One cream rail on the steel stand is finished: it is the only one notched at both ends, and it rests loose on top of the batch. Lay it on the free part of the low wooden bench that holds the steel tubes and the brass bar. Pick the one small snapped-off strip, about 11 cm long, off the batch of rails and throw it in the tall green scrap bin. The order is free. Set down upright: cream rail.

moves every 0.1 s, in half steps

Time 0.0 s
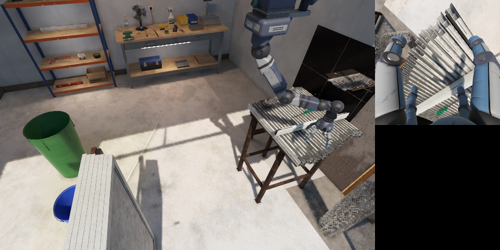C543 R713742477500600500470500595150t500414647i586500647m500586647r414500647e654684507

hold
Ri503500499r497500499
Ri511500495r489500495
Ri517500491r483500491
Ri521500487r479500487
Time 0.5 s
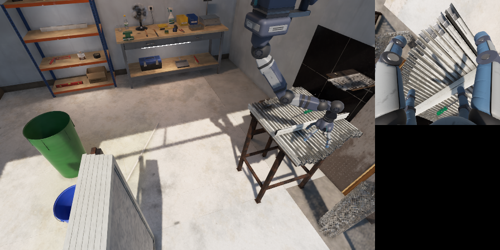C543 R713742477500600500470500595150t500414647i598500641m500586647r402500641e654684507

Ri516500489r484500489
Ri511500492r489500492
Ri507500495r493500495
hold
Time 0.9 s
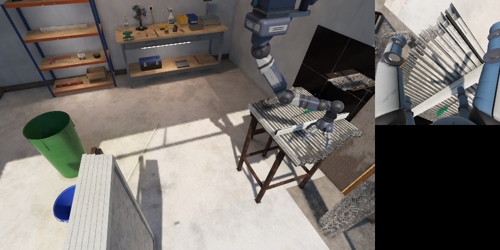C543 R713742477500600500470500595150t500414647i613500630m500586647r387500630e654684507

Ri502500498r498500498
Ri501500499r499500499 B504503500
B513509500
Ri503500497r497500497 B526517500
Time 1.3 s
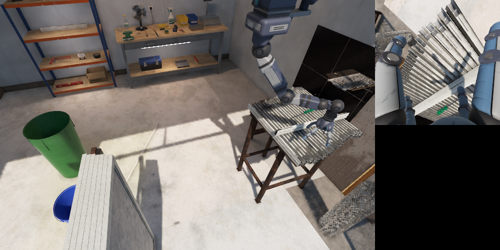C543 R715742480500600500470500595150t500414647i613500631m500586647r388500631e655684510

B537524501
B544529501
B547532500
B545531500
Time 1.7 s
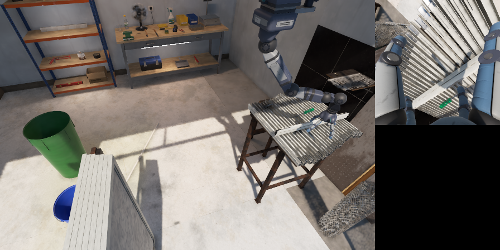C543 R730742499500600500469500595150t500414647i612500631m500586647r388500631e669684527

B539527501
B530520501
B519512500
hold
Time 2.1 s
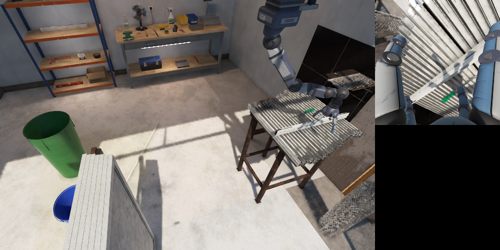C543 R739742510500600500469500595150t500414647i612500631m500586647r388500631e679684540

hold
hold
hold
hold
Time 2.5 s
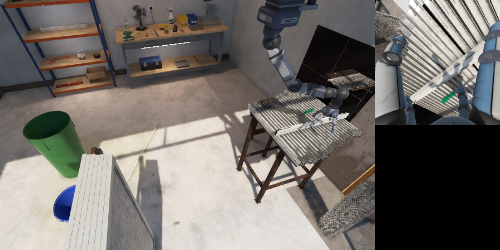C543 R739742509500600500469500595150t500414647i612500631m500586647r388500631e679684540

R502506514t500501500i502500498r498500498
R507512531t500504500m500496500
R509516547t500508500m500493500
R512520556t500510500i503500497m500490500r497500497
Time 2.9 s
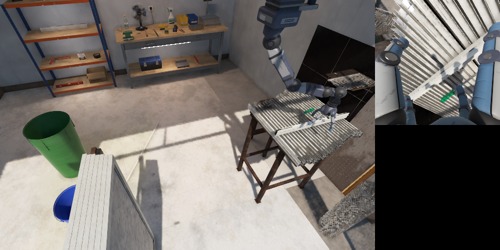C543 R740745517500600500469500595144t500420647i611500632m500580647r389500632e679685543

R513524566t500510500m500490500
R515526570t500508500m500490500
R513524566t500506500m500489500
R510520553t500505500m500489500
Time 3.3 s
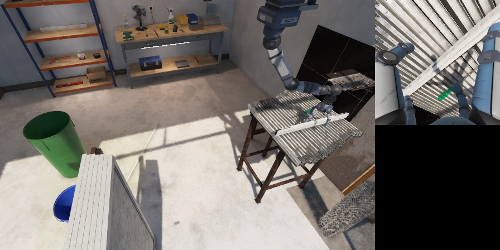C543 R743749530500600500469500595123t500430647i611500632m500569647r389500632e679687550

R508514541t500506500m500489500
R507510529t500507500m500489500
R502506514t500507500m500489500
Rt500507500m500489500
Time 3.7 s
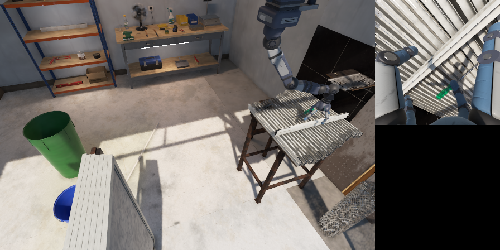C543 R744752536500600500469500595099t500439647i611500632m500554647r389500632e679688553

R500500500t500508500m500489500
Rt500508500m500488500
Rt500508500m500488500
Rt500508500m500488500
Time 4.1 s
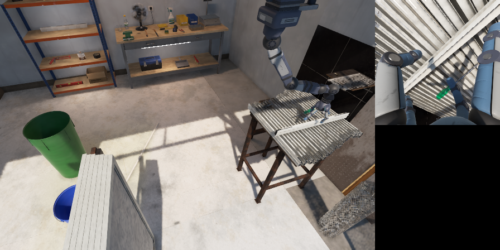C543 R744752536500600500469500595075t500449647i611500632m500540647r389500632e679688553

Rt500509500m500488500
Rt500510500m500494500
Rt500511499m500495499
Rt500511499
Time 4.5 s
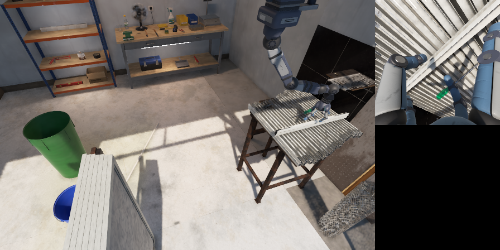C543 R744752536500600500469500595054t500462647i611500632m500531647r389500632e679688553

Rt500506500
Rt500504500m500499500
Rt500504500
Rt500504499i503500497m500493498r497500497
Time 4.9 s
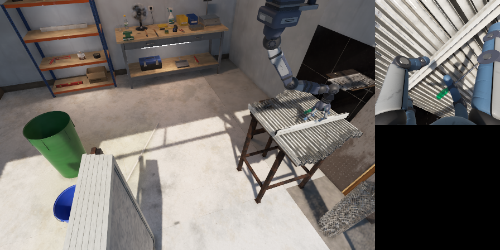C543 R744752536500600500469500595047t500467646i611500632m500530646r389500632e679688553

R500512500500502500500t500501500m500498500
R500526500t500503500m500496500r496500497
R500536500t500504501i504500496m500497501
R500540498
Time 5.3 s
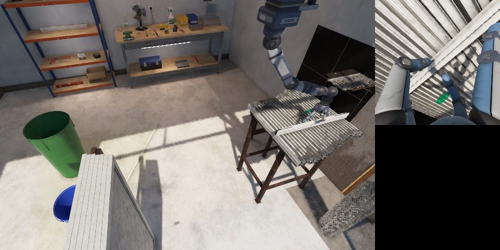C543 R744758536500600500470500595037t500472647i610500633m500525646r387500630e680687553

R500534498t500505500m500496500
R500522500t500506500m500495500
R500510500t500506500m500495500
Rt500505500m500495500
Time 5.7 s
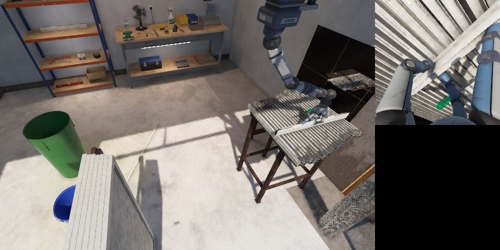C543 R744762536500600500470500595026t500479647i610500633m500520647r385500629e680687552

Rt500505500m500495500
Rt500505500m500495500
Rt500505500m500495500
Rm500495500
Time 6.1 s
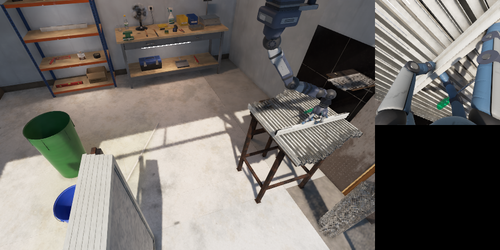C543 R744762536500600500470500595017t500483647i610500633m500516647r385500629e680687552

Rt500508496i504500497m500489494r501500501
Rt500517489i501500499m500475484r505500504
Rt500526482i497500502m500465472r506500505
Rt500526482i494500505m500465472r506500505
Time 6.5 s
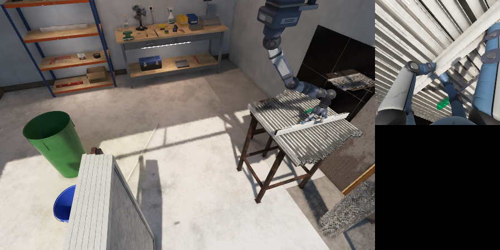C543 R744762536500600500470500595013t500485646i610500633m500514646r390500633e680687552

Ri494500505m500465473r506500505
R502498500i494500505r506500505
Rt500525483i506500495r494500495
Ri505500495r494500495
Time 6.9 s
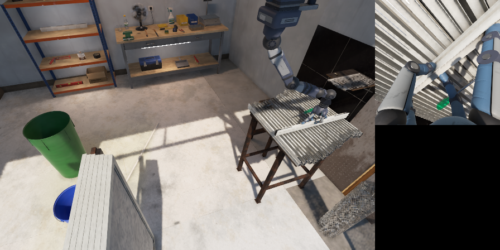C543 R744762536500600500470500595013t500485646i610500633m500514646r389500633e680687552

Ri505500495
Ri505500495r496500496
Ri504500496r500500499
Ri503500497r501500501
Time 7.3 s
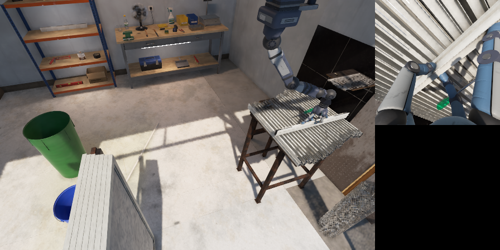C543 R744762536500600500470500595013t500485646i611500633m500514646r386500629e680687552

hold
hold
hold
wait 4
R502496500
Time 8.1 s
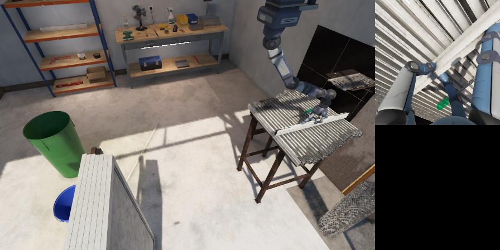C543 R744762536500600500470500595013t500485646i610500633m500514646r386500630e680687553

hold
hold
hold
R500488500
R500474498
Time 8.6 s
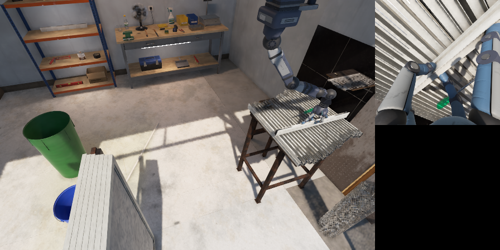C543 R744761536500600500470500595013t500485646i609500634m500514646r386500630e680687553

R500460498
R500448500
R500448502
R500456500
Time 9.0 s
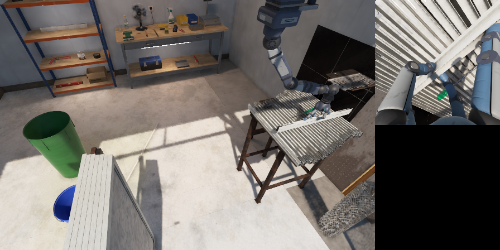C543 R744751536500600500470500595013t500485646i609500634m500514646r387500630e679688553

R500474500
R500490500
R500498500
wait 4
R500500500
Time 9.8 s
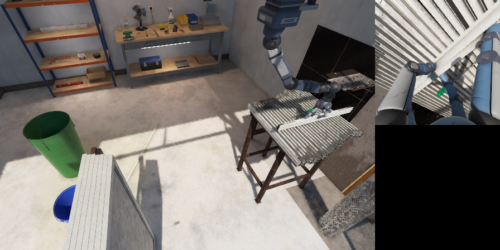C543 R744748536500600500470500595013t500485646i609500634m500514646r386500630e679688553

hold
hold
hold
B500502500
B500507500
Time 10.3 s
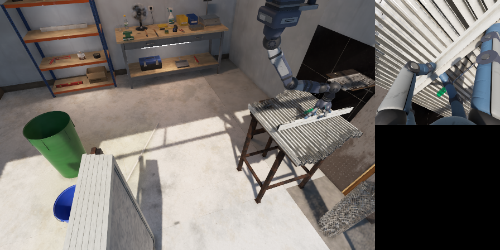C543 R744749536500600500470500595013t500485646i609500634m500514646r386500630e679688553

B500514500
B500523500
B500531500
B500538500
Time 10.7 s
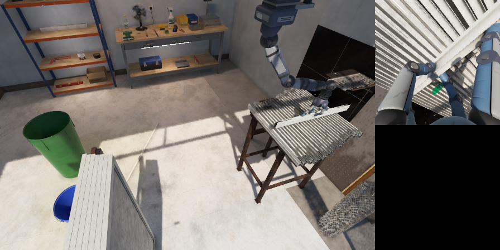C543 R741749545500600500470500595013t500485646i609500634m500514646r386500630e676688562

B500544500
B500550500
B500555500
B500559500
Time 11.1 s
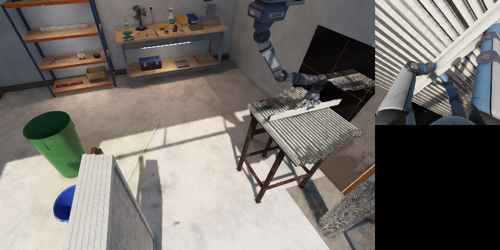C543 R734749566500600500470500595013t500485646i609500634m500514646r386500630e670688582

B500563500
B500567500
B501569500
B501570500
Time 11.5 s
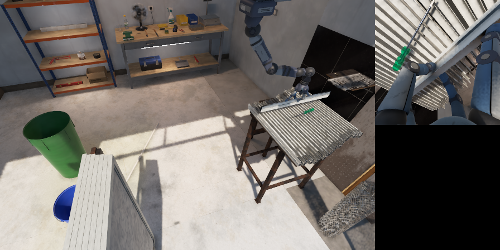C543 R726749594500600500470500595013t500485646i609500634m500514646r386500630e661688610

B500570501
B500570501
B500569500
B500566500
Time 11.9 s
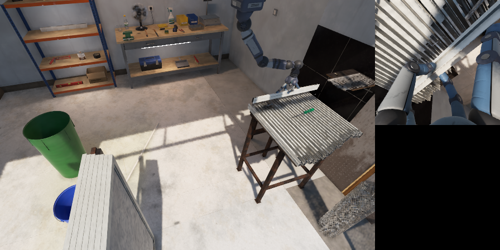C543 R716749623500600500470500595013t500485646i609500634m500514646r386500630e651688640

B500563500
R502498498 B501559500
B501555500
B500549500
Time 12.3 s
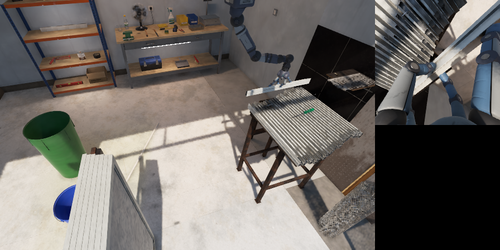C543 R709749649500600500470500595013t500485646i609500634m500514646r386500630e644688665

B500543500
B500537500
B500530500
B500522500
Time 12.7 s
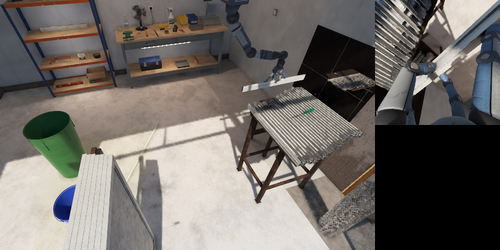C543 R703749665500600500470500595013t500485646i609500634m500514646r386500630e638688681

B500515500
hold
B503502500
B510502500
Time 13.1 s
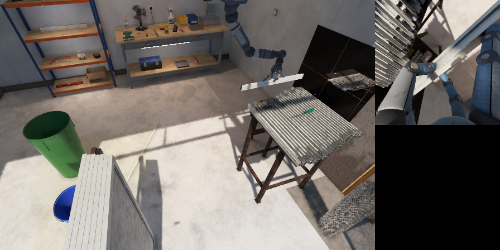C543 R702749668500600500470500595013t500485646i609500634m500514646r387500630e638688685

B519504500
B528506500
B536508500
B543510501
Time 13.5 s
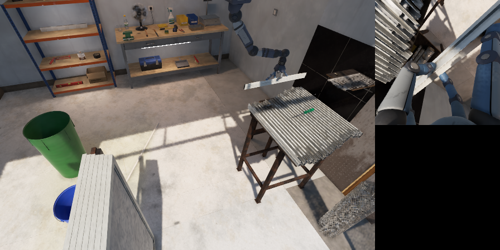C543 R712749674500600500470500595013t500485646i609500634m500514646r387500630e648688691

B549512501
B555513500
B560514500
B563514501
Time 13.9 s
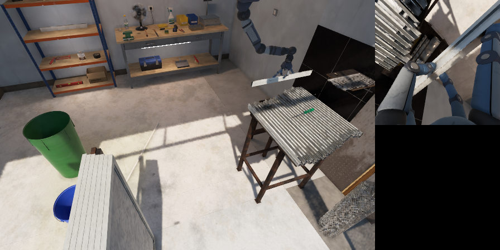C543 R733749687500600500470500595013t500485646i609500634m500514646r387500630e669688703

B566515501
B567515500
B567515500
B565514500
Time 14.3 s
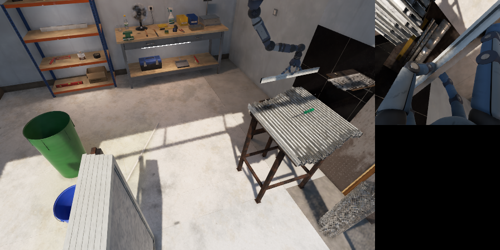C543 R759749702500600500470500595013t500485646i609500634m500514646r386500630e695688719

B562514501
B559514501
B555513500
B549511500
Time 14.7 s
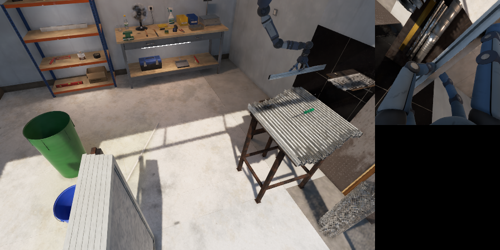C543 R783749717500600500470500595013t500485646i609500634m500514646r386500630e718688733

B542509500
B535507500
B527506500
B518504501
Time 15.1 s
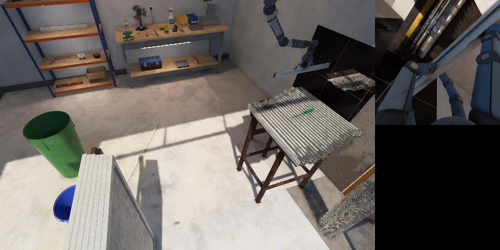C543 R797749725500600500470500595013t500485646i609500634m500514646r386500630e732688741

B509502500
hold
hold
hold
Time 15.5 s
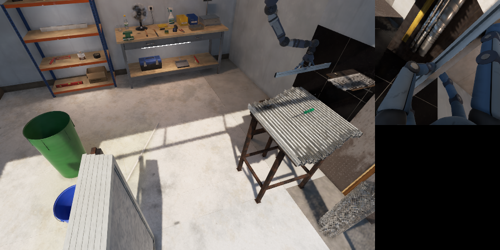C543 R799749726500600500470500595013t500485646i609500634m500514646r386500630e734688742

hold
hold
R500500500
R500506500e500508500
R500516500e500518500
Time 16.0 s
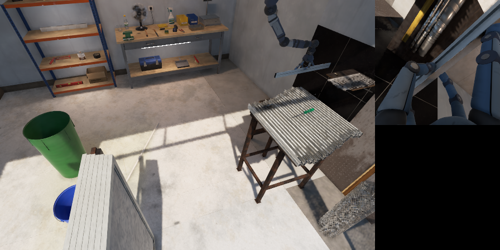C543 R799750726500600500470500595013t500485646i609500634m500514646r386500630e734688742

R500526500e500530500
R500534500e500538500
R500540500e500540500
R502548500e500540500
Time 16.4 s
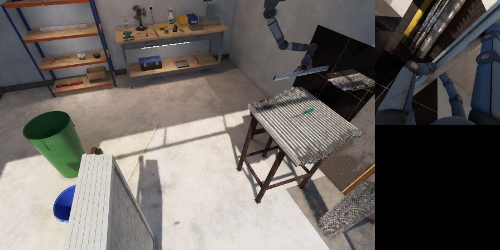C543 R799757726500600500470500595013t500485646i609500634m500514646r386500630e734696742

R502546500e500540500
R500540500e500540500
R500536498e500540500
R500538500e500540500
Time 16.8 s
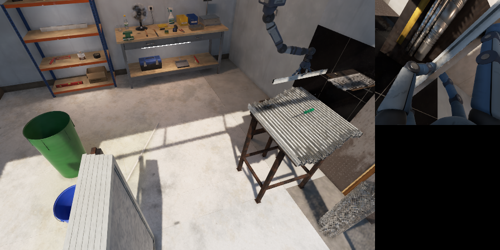C543 R799768726500600500470500595013t500485646i609500634m500514646r387500630e734705742

R500536500e500540500
R502536500e500540500
R502540500e500540500
R500538500e500540500
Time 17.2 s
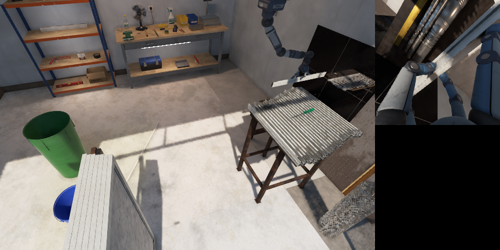C543 R799778726500600500470500595013t500485646i609500634m500514646r387500630e734714742

R500534500e500540500
R500538498e500540500
R500538500e500540500
R500536500e500540500
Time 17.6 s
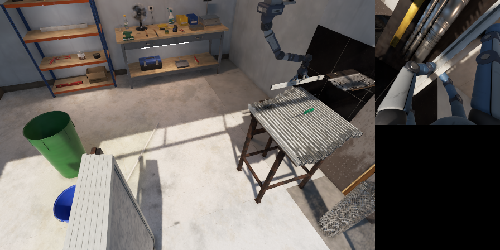C543 R799786726500600500470500595013t500485646i609500634m500514646r387500630e734722742

R502536500e500540500
R502538500e500540500
R500538500e500540500
R500538500e500540500
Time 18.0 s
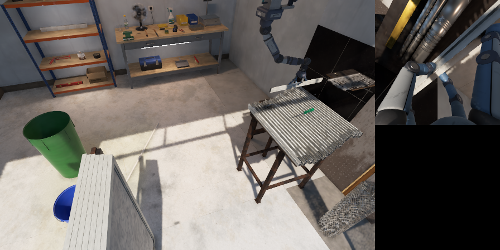C543 R799795726500600500470500595013t500485646i609500634m500514646r387500630e734731742

R500538500e500540500
R502536500e500540500
R502536500e500540500
R500538500e500540500
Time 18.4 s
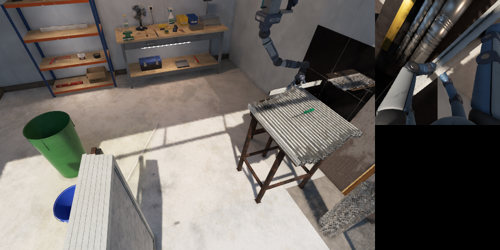C543 R799803726500600500470500595013t500485646i609500634m500514646r387500630e734740742

R500538500e500540500
R500532498e500540500
R502524498e500538500
R500514500e500526500
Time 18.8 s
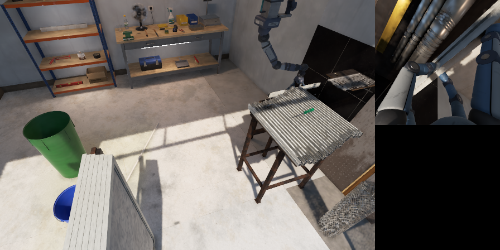C543 R799811726500600500470500595013t500485646i609500634m500514646r387500630e734749742

hold
R502500500
hold
hold
hold
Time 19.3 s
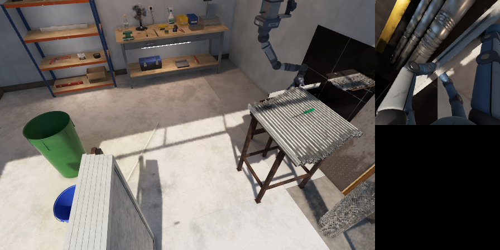C543 R799811726500600500470500595013t500485646i609500634m500514646r387500630e734750742

R497512508
R496524516
R492534521
R493538523
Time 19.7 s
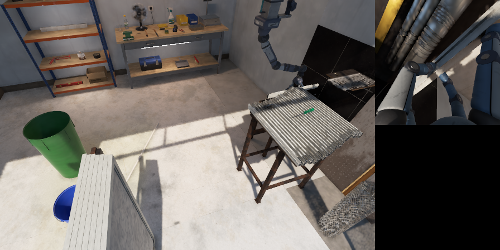C543 R798816729500600500470500595013t500485646i609500634m500514646r387500630e733751744

R493544527
R493548531
R490554533
R490556535
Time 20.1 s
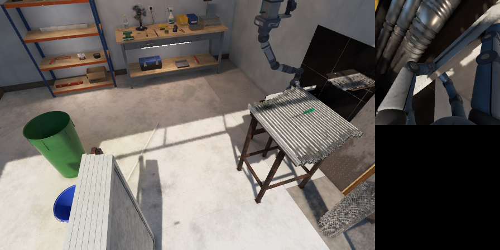C543 R796827736500600500470500595013t500485646i609500634m500514646r387500630e731752747

R493550531
R493544527
R496540520
R497536514
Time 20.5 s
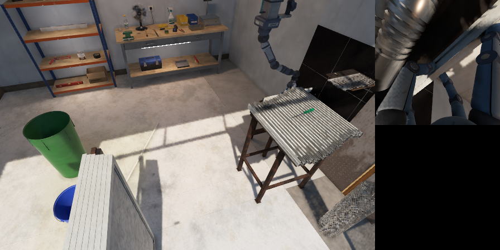C543 R794838742500600500470500595013t500485646i609500634m500514646r387500630e732752749

R502530504
R502524500
R500516500
R500510500
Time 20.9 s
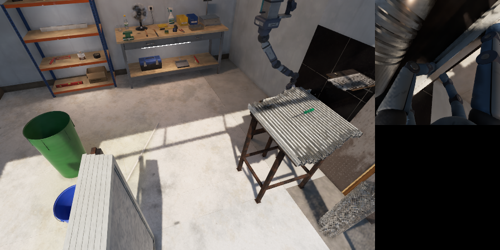C543 R794843742500600500470500595013t500485646i609500634m500514646r387500630e735750749

hold
Ri505500495
hold
hold
R498506502t500513493i502500499m500480489
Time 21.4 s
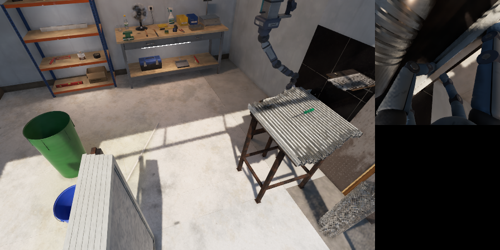C543 R795844742500600500470500595013t500485646i610500633m500514646r387500630e736750749

Rt500501500i500500501m500499500
Rt500499500m500501500
hold
Rt500500499m500500499
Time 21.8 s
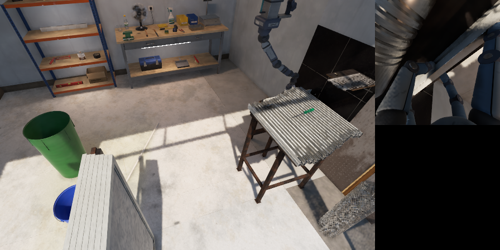C543 R795844742500600500470500595017t500483646i611500633m500516646r387500630e736749749

R496502500t500500499m500500499
Rt500496500m500505500
Rt500490500i501500499m500510500r499500499
Rt500487500i500500499m500513500
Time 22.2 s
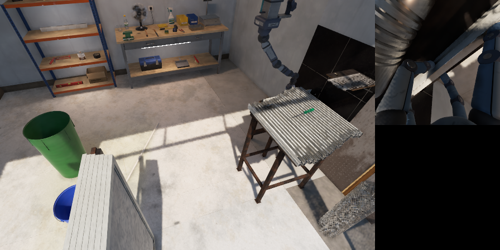C543 R794844742500600500470500595026t500479646i611500633m500520646r386500630e736749749

Rt500488500m500513500
Rt500491501m500510501
Rt500496501i502500498
Rt500498500r498500498
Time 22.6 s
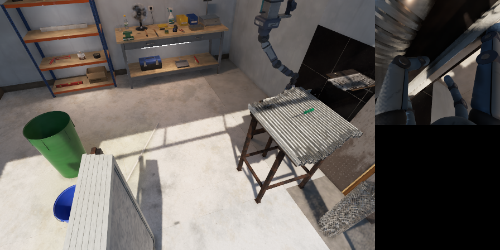C543 R794844742499600500470500595050t500466647i610500633m500532646r387500630e736749749

Ri505500496
Ri506500495m500501500
Ri502500497
Ri505500495
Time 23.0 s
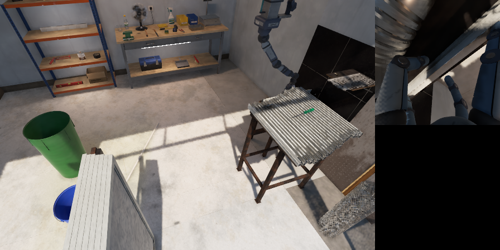C543 R794844742500600500470500595053t500465646i613500630m500534647r387500630e736750749

Ri502500498
R500498500
R500490500i499500501
R500480500
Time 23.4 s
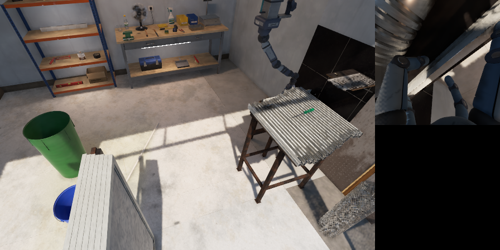C543 R794843742500600500470500595053t500465646i615500628m500534647r387500630e735750749

R500472500
R500462500
R500452500
R500448500
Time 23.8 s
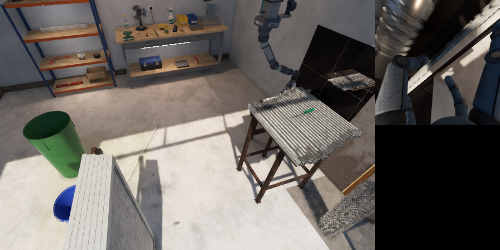C543 R794835742500600500470500595053t500465646i615500629m500534647r387500630e730753750

R500456500
R500470500
hold
R500498500
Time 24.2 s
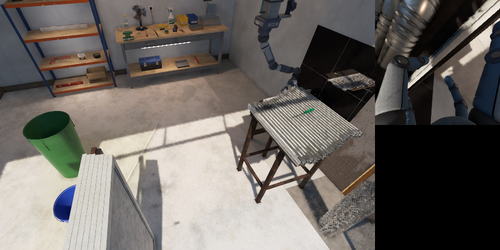C543 R794828742500600500470500595053t500465646i615500629m500534647r387500630e728755750

hold
hold
Rt500498501m500503500
Rt500485504m500515503
Rt500467505m500533504
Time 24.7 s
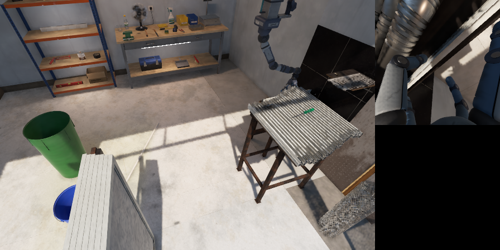C543 R794828742500600500470500595071t500456649i615500629m500543649r387500630e729754750

Rt500459501m500542501
Rt500467497m500537497
Rt500479495m500522495
Rt500489497
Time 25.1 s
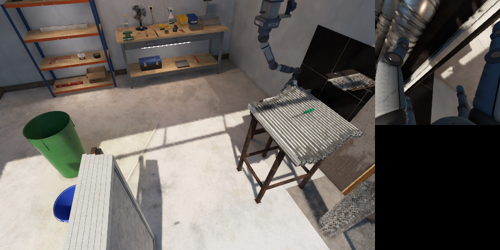C543 R794828742500600500470500595150t500416648i615500629m500584648r387500630e729754750

Rt500495498
hold
R502492496t500508500m500497500r499500499
R507476487500498500500t500511500m500493500
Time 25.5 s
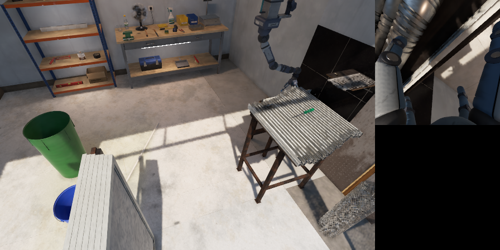C543 R795827742500600500469500595150t500418647i615500629m500584647r387500631e729754750

R516458478500496500500t500512500m500490500
R521444472500496500500t500510500m500490500r498500498
R526430467500494500500t500507500m500490500
R527420459500494502500t500505500m500490500
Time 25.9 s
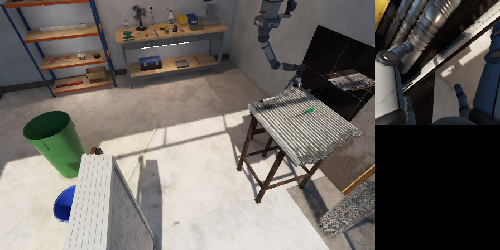C543 R799813735500600500466500594125t500430647i615500629m500571647r388500631e732752747

R531412453500494500500t500504500m500489500
R533408453500492500500t500505500m500489500
R529416457500492502500t500507500m500489500
R526426463500494502500t500507500m500489500
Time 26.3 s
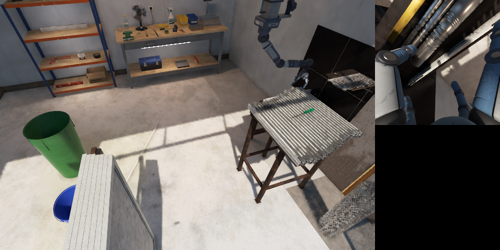C543 R806794725500600500461500592105t500437647i615500629m500558647r388500631e741744741

R519440470500496500500t500508500m500488500
R517454476500496500500t500507500m500488500
R510470485t500507500m500488496
R505486494t500507500m500488492
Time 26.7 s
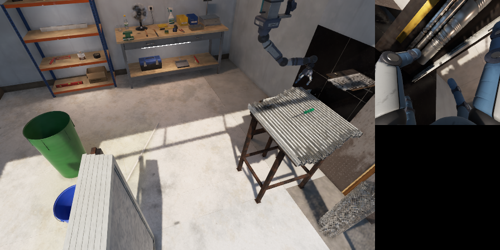C543 R809785721500600500459500591081t500446647i615500629m500543645r388500631e746738738

Rt500508500m500489489
Rt500509499m500490489
Rt500510495m500496494
Rt500511491m500497497
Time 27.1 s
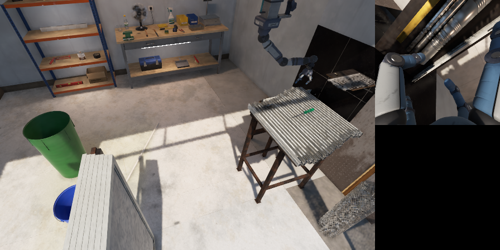C543 R809785721500600500459500591058t500458644i615500629m500532633r388500631e746738738

Rt500511488
R500496500t500509492m500501500
R500486500t500507498i498500502m500493496r499500499e500486500
R500470498t500497503i500500501m500499500r498500498e500468500
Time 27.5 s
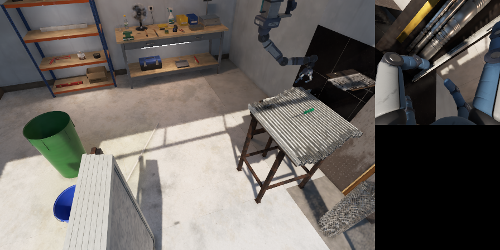C543 R809783721500600500459500591044t500469635i614500630m500529631r388500632e746737738

R502456498t500499499e500458500
R500448500t500502497m500500501r497500497e502456500
R500450502t500508495i498500502m500490495r499500499e502458500
R500458500t500512494i496500504m500482490r502500502e500460500
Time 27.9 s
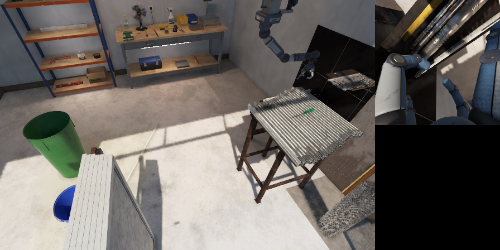C543 R809772721500600500459500591036t500472632i613500631m500524630r389500633e747727738

R500464500t500499499i502500498m500503501r496500496e500460500
R500460500i502500498r496500496e500460500
R500460500r496500496e500460500
R500462500t500498501e500460500
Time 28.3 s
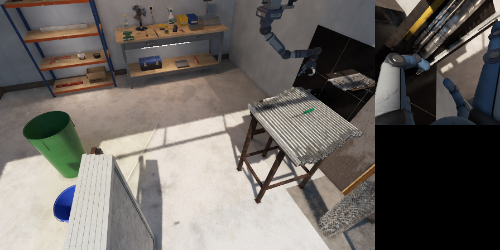C543 R809763721500600500459500591043t500470632i614500630m500529632r386500630e747719738

R500468500i501500499e498462500
R500478500e498468502
hold
hold
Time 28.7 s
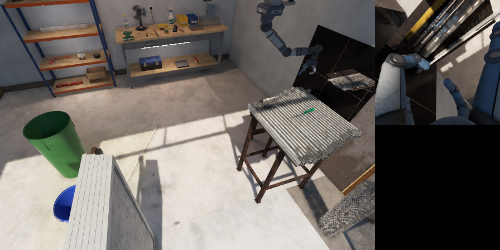C543 R809760721500600500459500591044t500470633i615500629m500530632r386500629e746712738

hold
hold
hold
B499500500
B496498500
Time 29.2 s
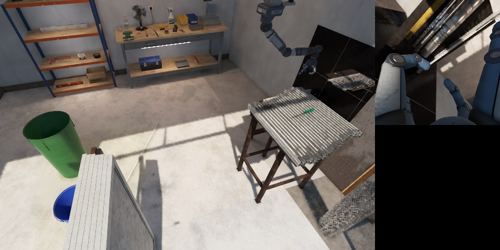C543 R809759721500600500459500591044t500470633i615500629m500530632r386500629e746712738

B491496500
B485493500
B478491500
B473489500
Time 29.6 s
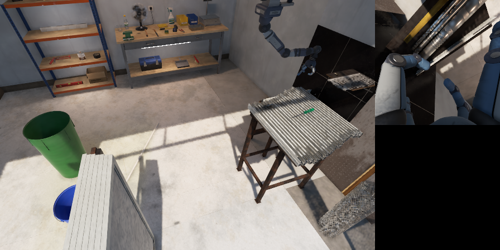C543 R804759716500600500459500591044t500470633i615500629m500530632r386500629e741712733

B468487500
B463484501
B458482501
B454480500
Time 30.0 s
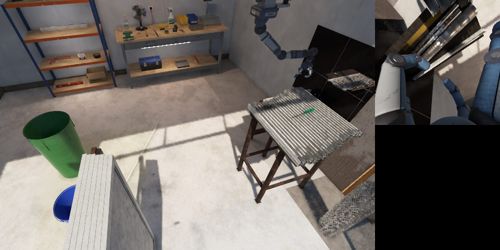C543 R789759703500600500459500591044t500470633i615500629m500530632r386500629e728712722

B450478500
B446477500
B443476500
B441475501
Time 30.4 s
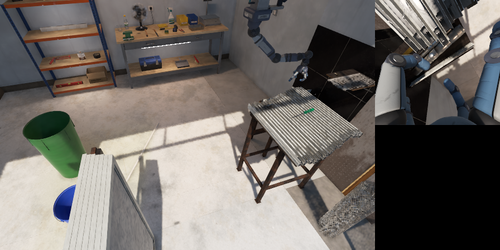C543 R769759686500600500459500591044t500470633i615500629m500530632r386500629e709712705

B438473501
B436472500
B435472500
B434472501
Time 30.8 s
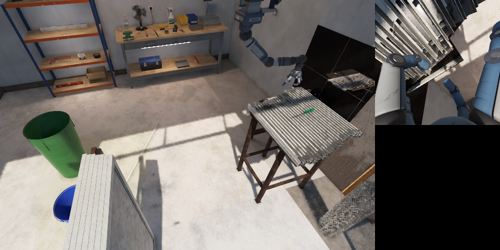C543 R746759665500600500458500591044t500470633i615500629m500530632r386500629e686712685

B434472501
B434472500
B434472500
B435472501
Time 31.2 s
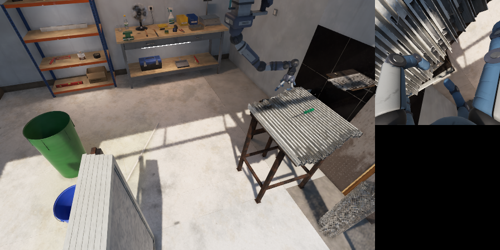C543 R722759644500600500458500591044t500470633i615500629m500530632r386500629e662712664

B438473501
B440474500
B442475500
B445477500
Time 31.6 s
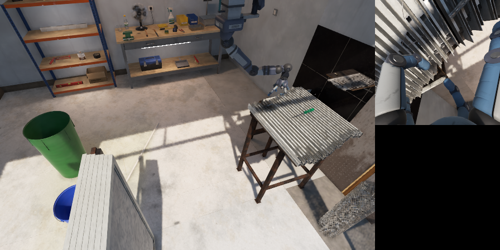C543 R701759625500600500458500591044t500470633i615500629m500530632r386500629e641712644

B449479501
B454480501
B458481500
B462484500
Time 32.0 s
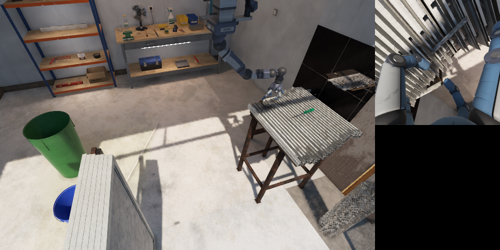C543 R685759611500600500458500591044t500470633i615500629m500530632r386500629e624712629

B467486500
B472488500
B478490500
B483493500
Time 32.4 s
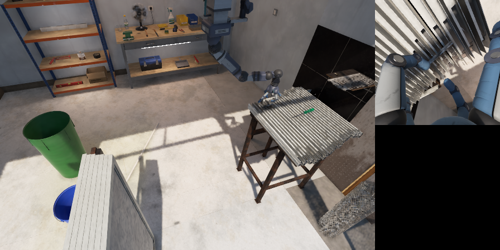C543 R675759603500600500458500591044t500470633i615500629m500530632r386500629e613712620

B489496500
B495498500
hold
hold
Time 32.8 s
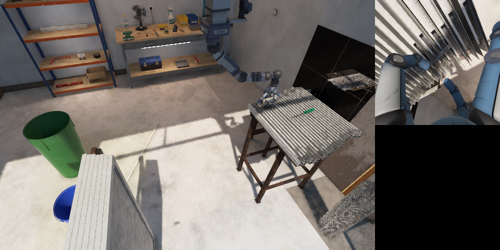C543 R674759601500600500458500591044t500470633i615500629m500530632r386500629e611712618

hold
hold
R502514498t500503500m500498500
R504530496t500506500m500495500
R506546497500502500500
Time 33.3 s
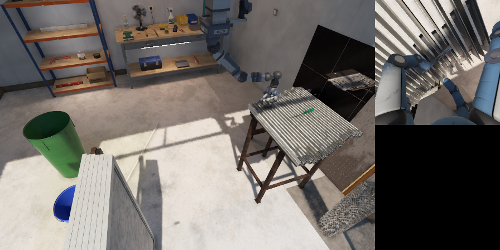C543 R674762601500600500458500591042t500471633i615500629m500529632r386500629e611712618

R506552497t500504500m500495500
R504548496t500503500m500495500
R502540498t500503500m500495500
R500528500t500503500m500495500
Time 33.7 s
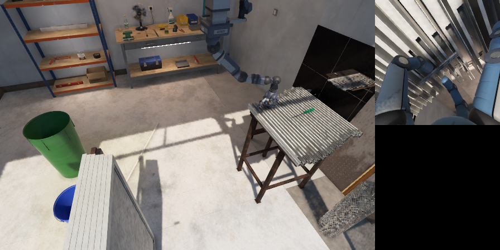C543 R675773600500600500459500591029t500477633i615500629m500522632r386500629e611712618

R500516500t500504500m500495500
R500506500t500504500m500495500
Rt500504500m500495500
Rt500504500m500495500
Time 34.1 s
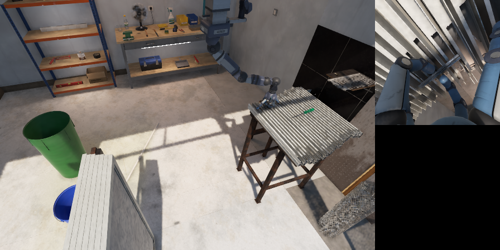C543 R675775600500600500459500591019t500482633i615500629m500517633r386500629e611712618

R500500500t500504500m500495500
Rt500505500m500495500
Rt500505500m500495500
Rt500505500m500495500
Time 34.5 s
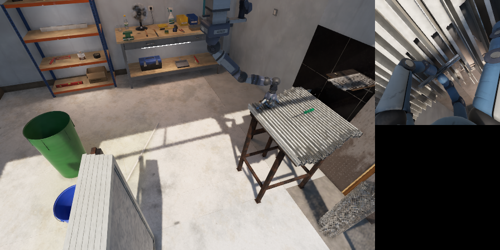C543 R675775600500600500459500591007t500488633i615500629m500511633r386500629e611713618

Rt500505500m500495500
Rt500501499i499500501m500497498
Rt500502497i496500504m500494495r503500503
Ri494500505r504500504
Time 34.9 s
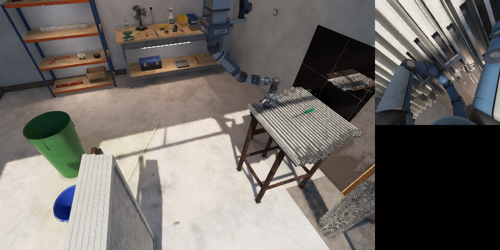C543 R675775600500600500459500591003t500489633i614500630m500509632r386500630e611712618

Rt500504497i494500505m500495497r506500505
Rr506500505
Rt500503499i495500503m500496498
R500494500r504500503
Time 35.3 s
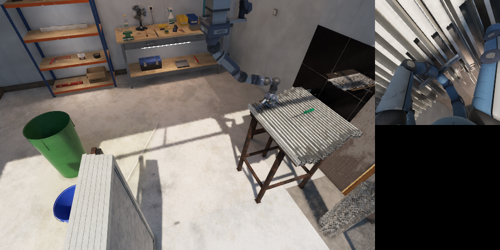C543 R675775600500600500459500591001t500491631i608500635m500508632r392500635e611712618

R500486500i495500503
R500476500i496500503
R500468500
R500458500r502500501
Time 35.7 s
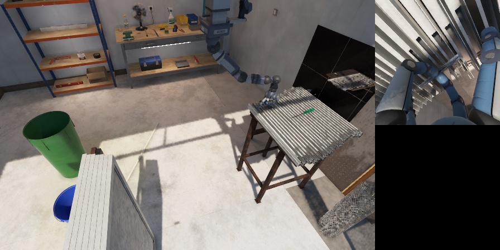C543 R675771600500600500459500591001t500491632i603500638m500508632r395500637e611712618

R500452500
R502454500
R500462500t500503498m500495497r502500501
R500476500
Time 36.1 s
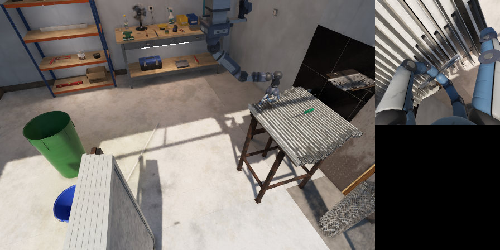C543 R675760600500600500459500591001t500491632i602500639m500508632r397500638e612711617

hold
hold
hold
B499500499
B494500494
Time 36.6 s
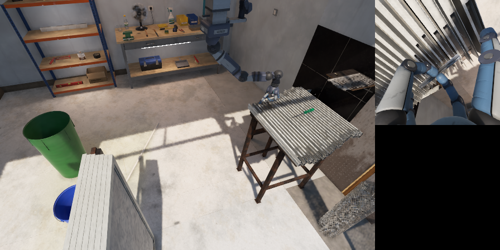C543 R675759600500600500459500591001t500491632i602500639m500508632r399500639e612711617

B488501487
B481502480
B475502474
B468503468
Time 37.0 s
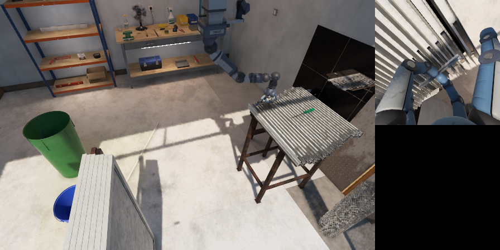C543 R666759591500600500464500593001t500491632i602500639m500508632r399500639e603711612

B463504462
B458504457
B453505452
B447506447
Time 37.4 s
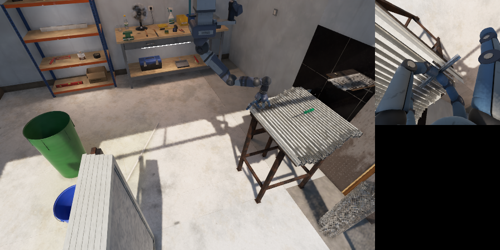C543 R641759573500600500476500597001t500491632i602500639m500508632r399500639e582711601

B443507442
B440507438
B437508435
B434508432
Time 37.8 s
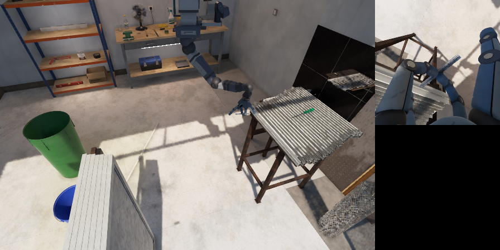C543 R602759552500600500495500600001t500491632i602500639m500508632r399500639e549711591

B432509429
B430509428
B429509427
B429509426
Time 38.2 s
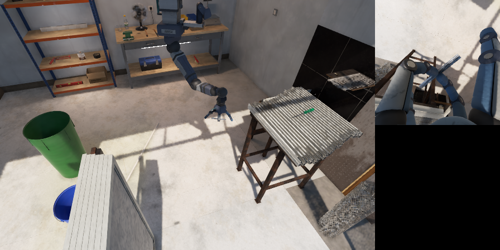C543 R552759538500600500517500599001t500491632i602500639m500508632r399500639e509711588

B429510426
B430510428
B431509429
B432508430
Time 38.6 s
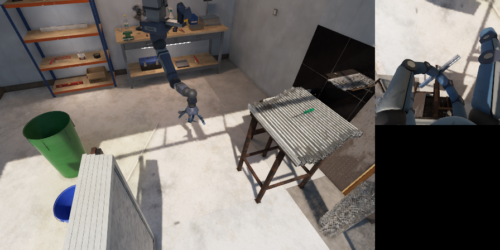C543 R499759535500600500539500592001t500491632i602500639m500508632r399500639e469711593

B435508433
B438508436
B441507440
B445506444
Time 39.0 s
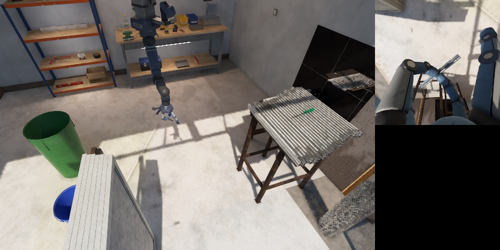C543 R453759543500600500556500583001t500491632i602500639m500508632r399500639e434711605

B450506448
B455505453
B460504458
B465503464
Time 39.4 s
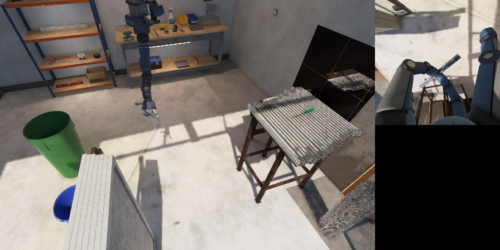C543 R423759553500600500567500575001t500491632i602500639m500508632r399500639e411711619

B471503470
B477502477
B483501483
B490500489
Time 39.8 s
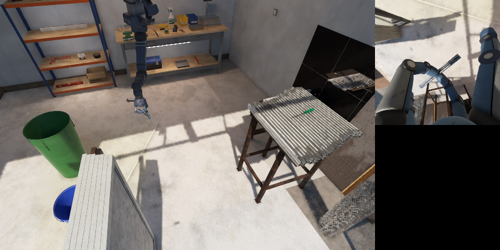C543 R404759562500600500573500568001t500491632i602500639m500508632r399500639e400711627

hold
B501497496
B503492489
B504486480
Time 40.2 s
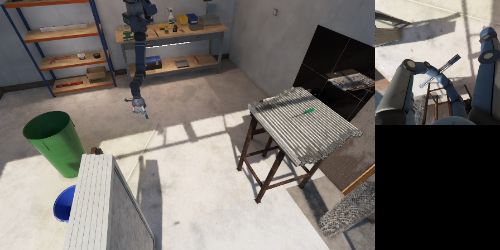C543 R400759561500600500575500567001t500491632i602500639m500508632r399500639e397711626

B505480473
B507474465
B509468458
B510463451
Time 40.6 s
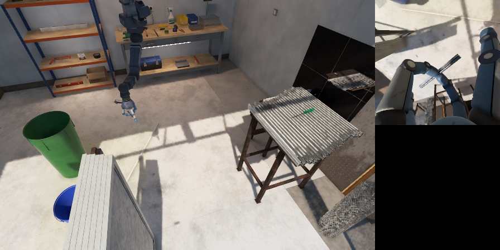C543 R379759552500600500581500558001t500491632i602500639m500508632r399500639e383711617

B511458445
B511454439
B512451433
B513448429
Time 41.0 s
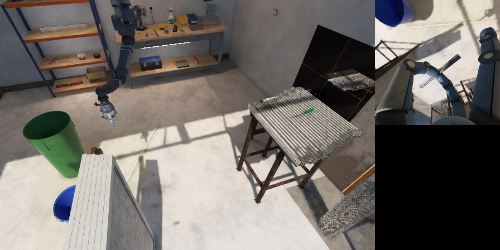C543 R346759543500600500589500545001t500491632i602500639m500508632r399500639e356711606

B514445426
B514442423
B514440420
B514439419
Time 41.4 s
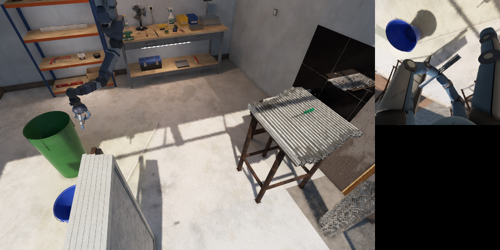C543 R288759540500600500598500520001t500491632i602500639m500508632r399500639e319711598

B514439418
B514439418
B514439419
B514441421
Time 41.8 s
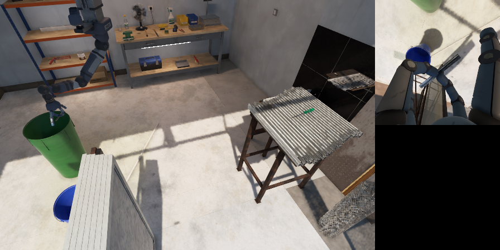C543 R235759551500600500600500495001t500491632i602500639m500508632r399500639e279711600

B514443424
B514446427
B513448431
B512452436
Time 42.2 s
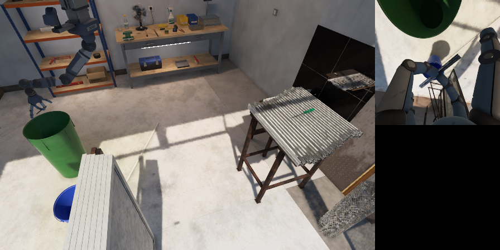C543 R190759572500600500596500473001t500491632i602500639m500508632r399500639e244711610

B511456441
B510461447
B509465453
B508471460
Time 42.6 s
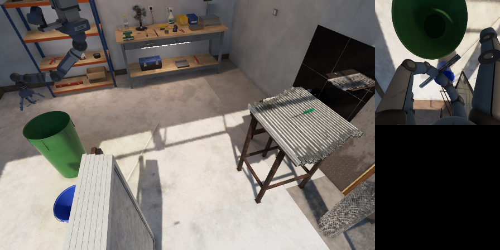C543 R161759594500600500590500457001t500491632i602500639m500508632r399500639e220711622

B507476468
B505482476
B504488483
B502494491
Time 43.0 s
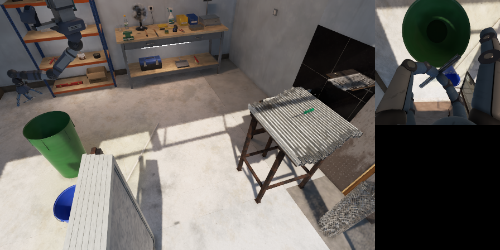C543 R148759607500600500587500450001t500491632i602500639m500508632r399500639e210711629

hold
hold
hold
hold
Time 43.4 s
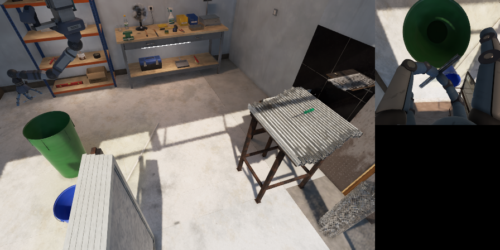C543 R148759607500600500586500450001t500491632i602500639m500508632r399500639e209711630

hold
R504514502
R508530503
R512544505
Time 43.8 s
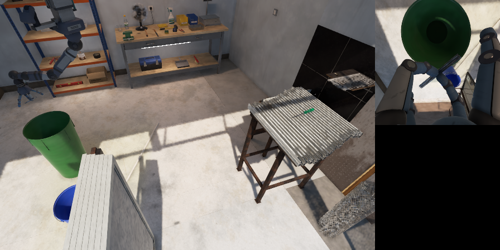C543 R149764607500600500586500450001t500491632i602500639m500508632r399500639e210712630

R513556507
R519570510
R523582511
R523592511
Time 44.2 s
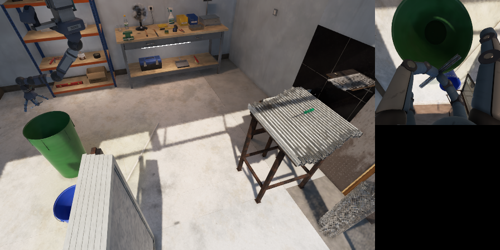C543 R153780610500600500586500450001t500491632i602500639m500508632r399500639e215718632

R525598513
R525594513
R521586510
R517572508
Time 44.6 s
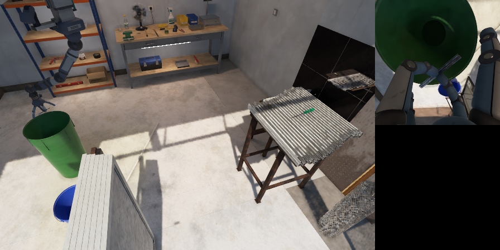C543 R158800612501600500586500450001t500491632i602500639m500508632r399500639e219721634

R515560508
R511548507
R508534505
R504516502
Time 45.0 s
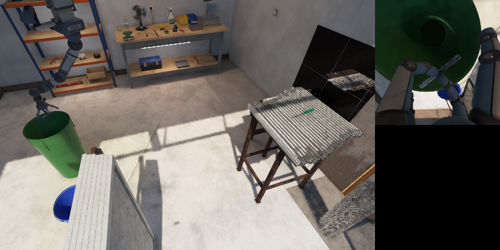C543 R161810613500600500586500450001t500491632i602500639m500508632r399500639e219721634

R502504500
hold
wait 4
R502500498
hold
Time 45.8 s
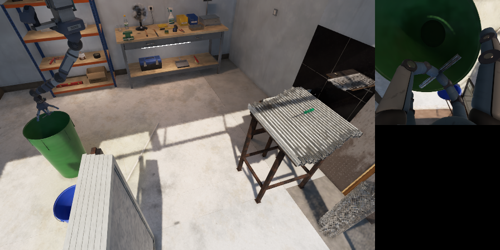C543 R161810613500600500586500450001t500491632i602500639m500508632r399500639e219721634

R500500500
hold
Rm500496497
Rt500494505i497500502m500505505r502500501
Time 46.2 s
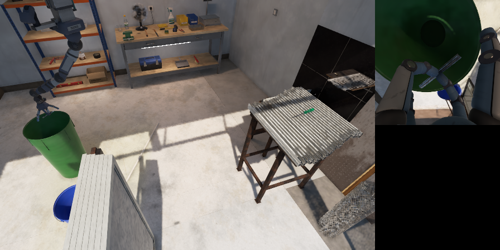C543 R161810613500600500586500450001t500491632i602500639m500508632r399500639e219721634

Rt500474515i492500504m500528517r507500504
Rt500446518i487500506m500558518r512500506
Rt500436509i487500506m500568508r513500506
Rt500453500m500550499
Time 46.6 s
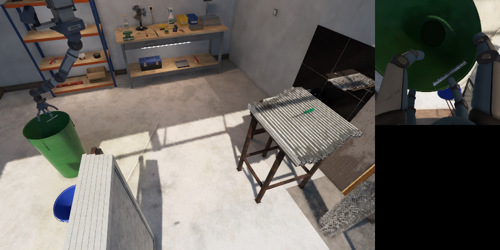C543 R161810613500600500586500450101t500441651i591500644m500557652r409500644e219721634

Rt500474496m500529495
Rr502500501
hold
Rt500498499
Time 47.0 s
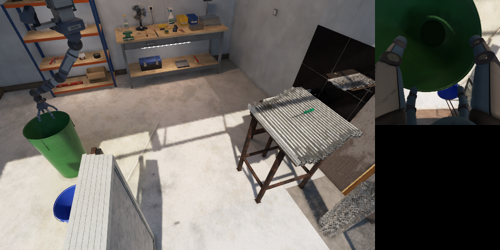C543 R161810613500600500586500450150t500415647i587500646m500586647r414500646e219721634

hold
hold
hold
R506484501
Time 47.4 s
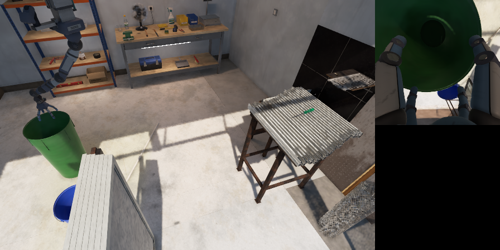C543 R161810613500600500586500450150t500414647i587500646m500586647r414500646e219721634

R512466503
R519454506
R521444508
R521444508
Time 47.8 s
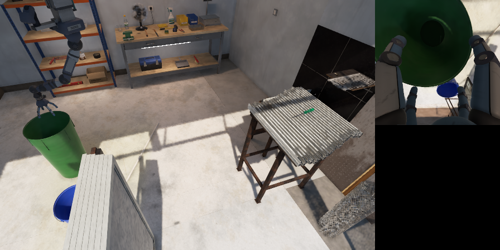C543 R164800615500600500586500450150t500414647i587500646m500586647r414500646e227728637

R519448506
R516456504
R512468503
R506482503
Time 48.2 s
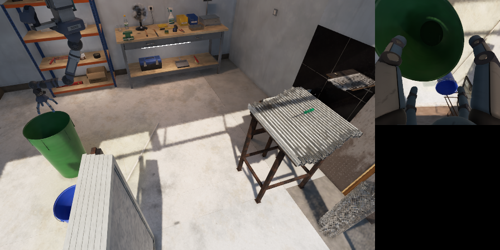C543 R168790616500600500586500450150t500414647i587500646m500586647r414500646e231730638

hold
hold
hold
hold
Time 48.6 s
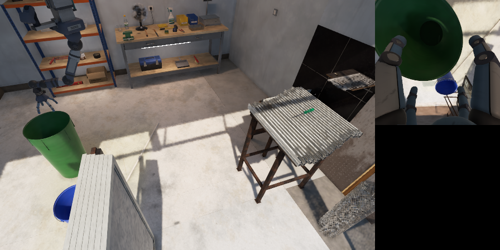C543 R168790616500600500586500450150t500414647i587500646m500586647r414500646e231730638

hold
hold
hold
hold
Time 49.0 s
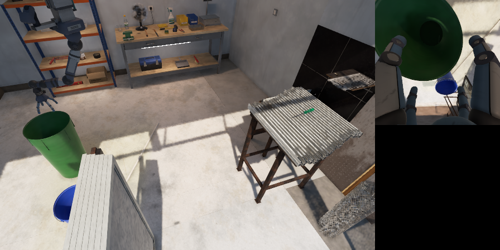C543 R168790616500600500586500450150t500414647i587500646m500586647r414500646e231730638

done
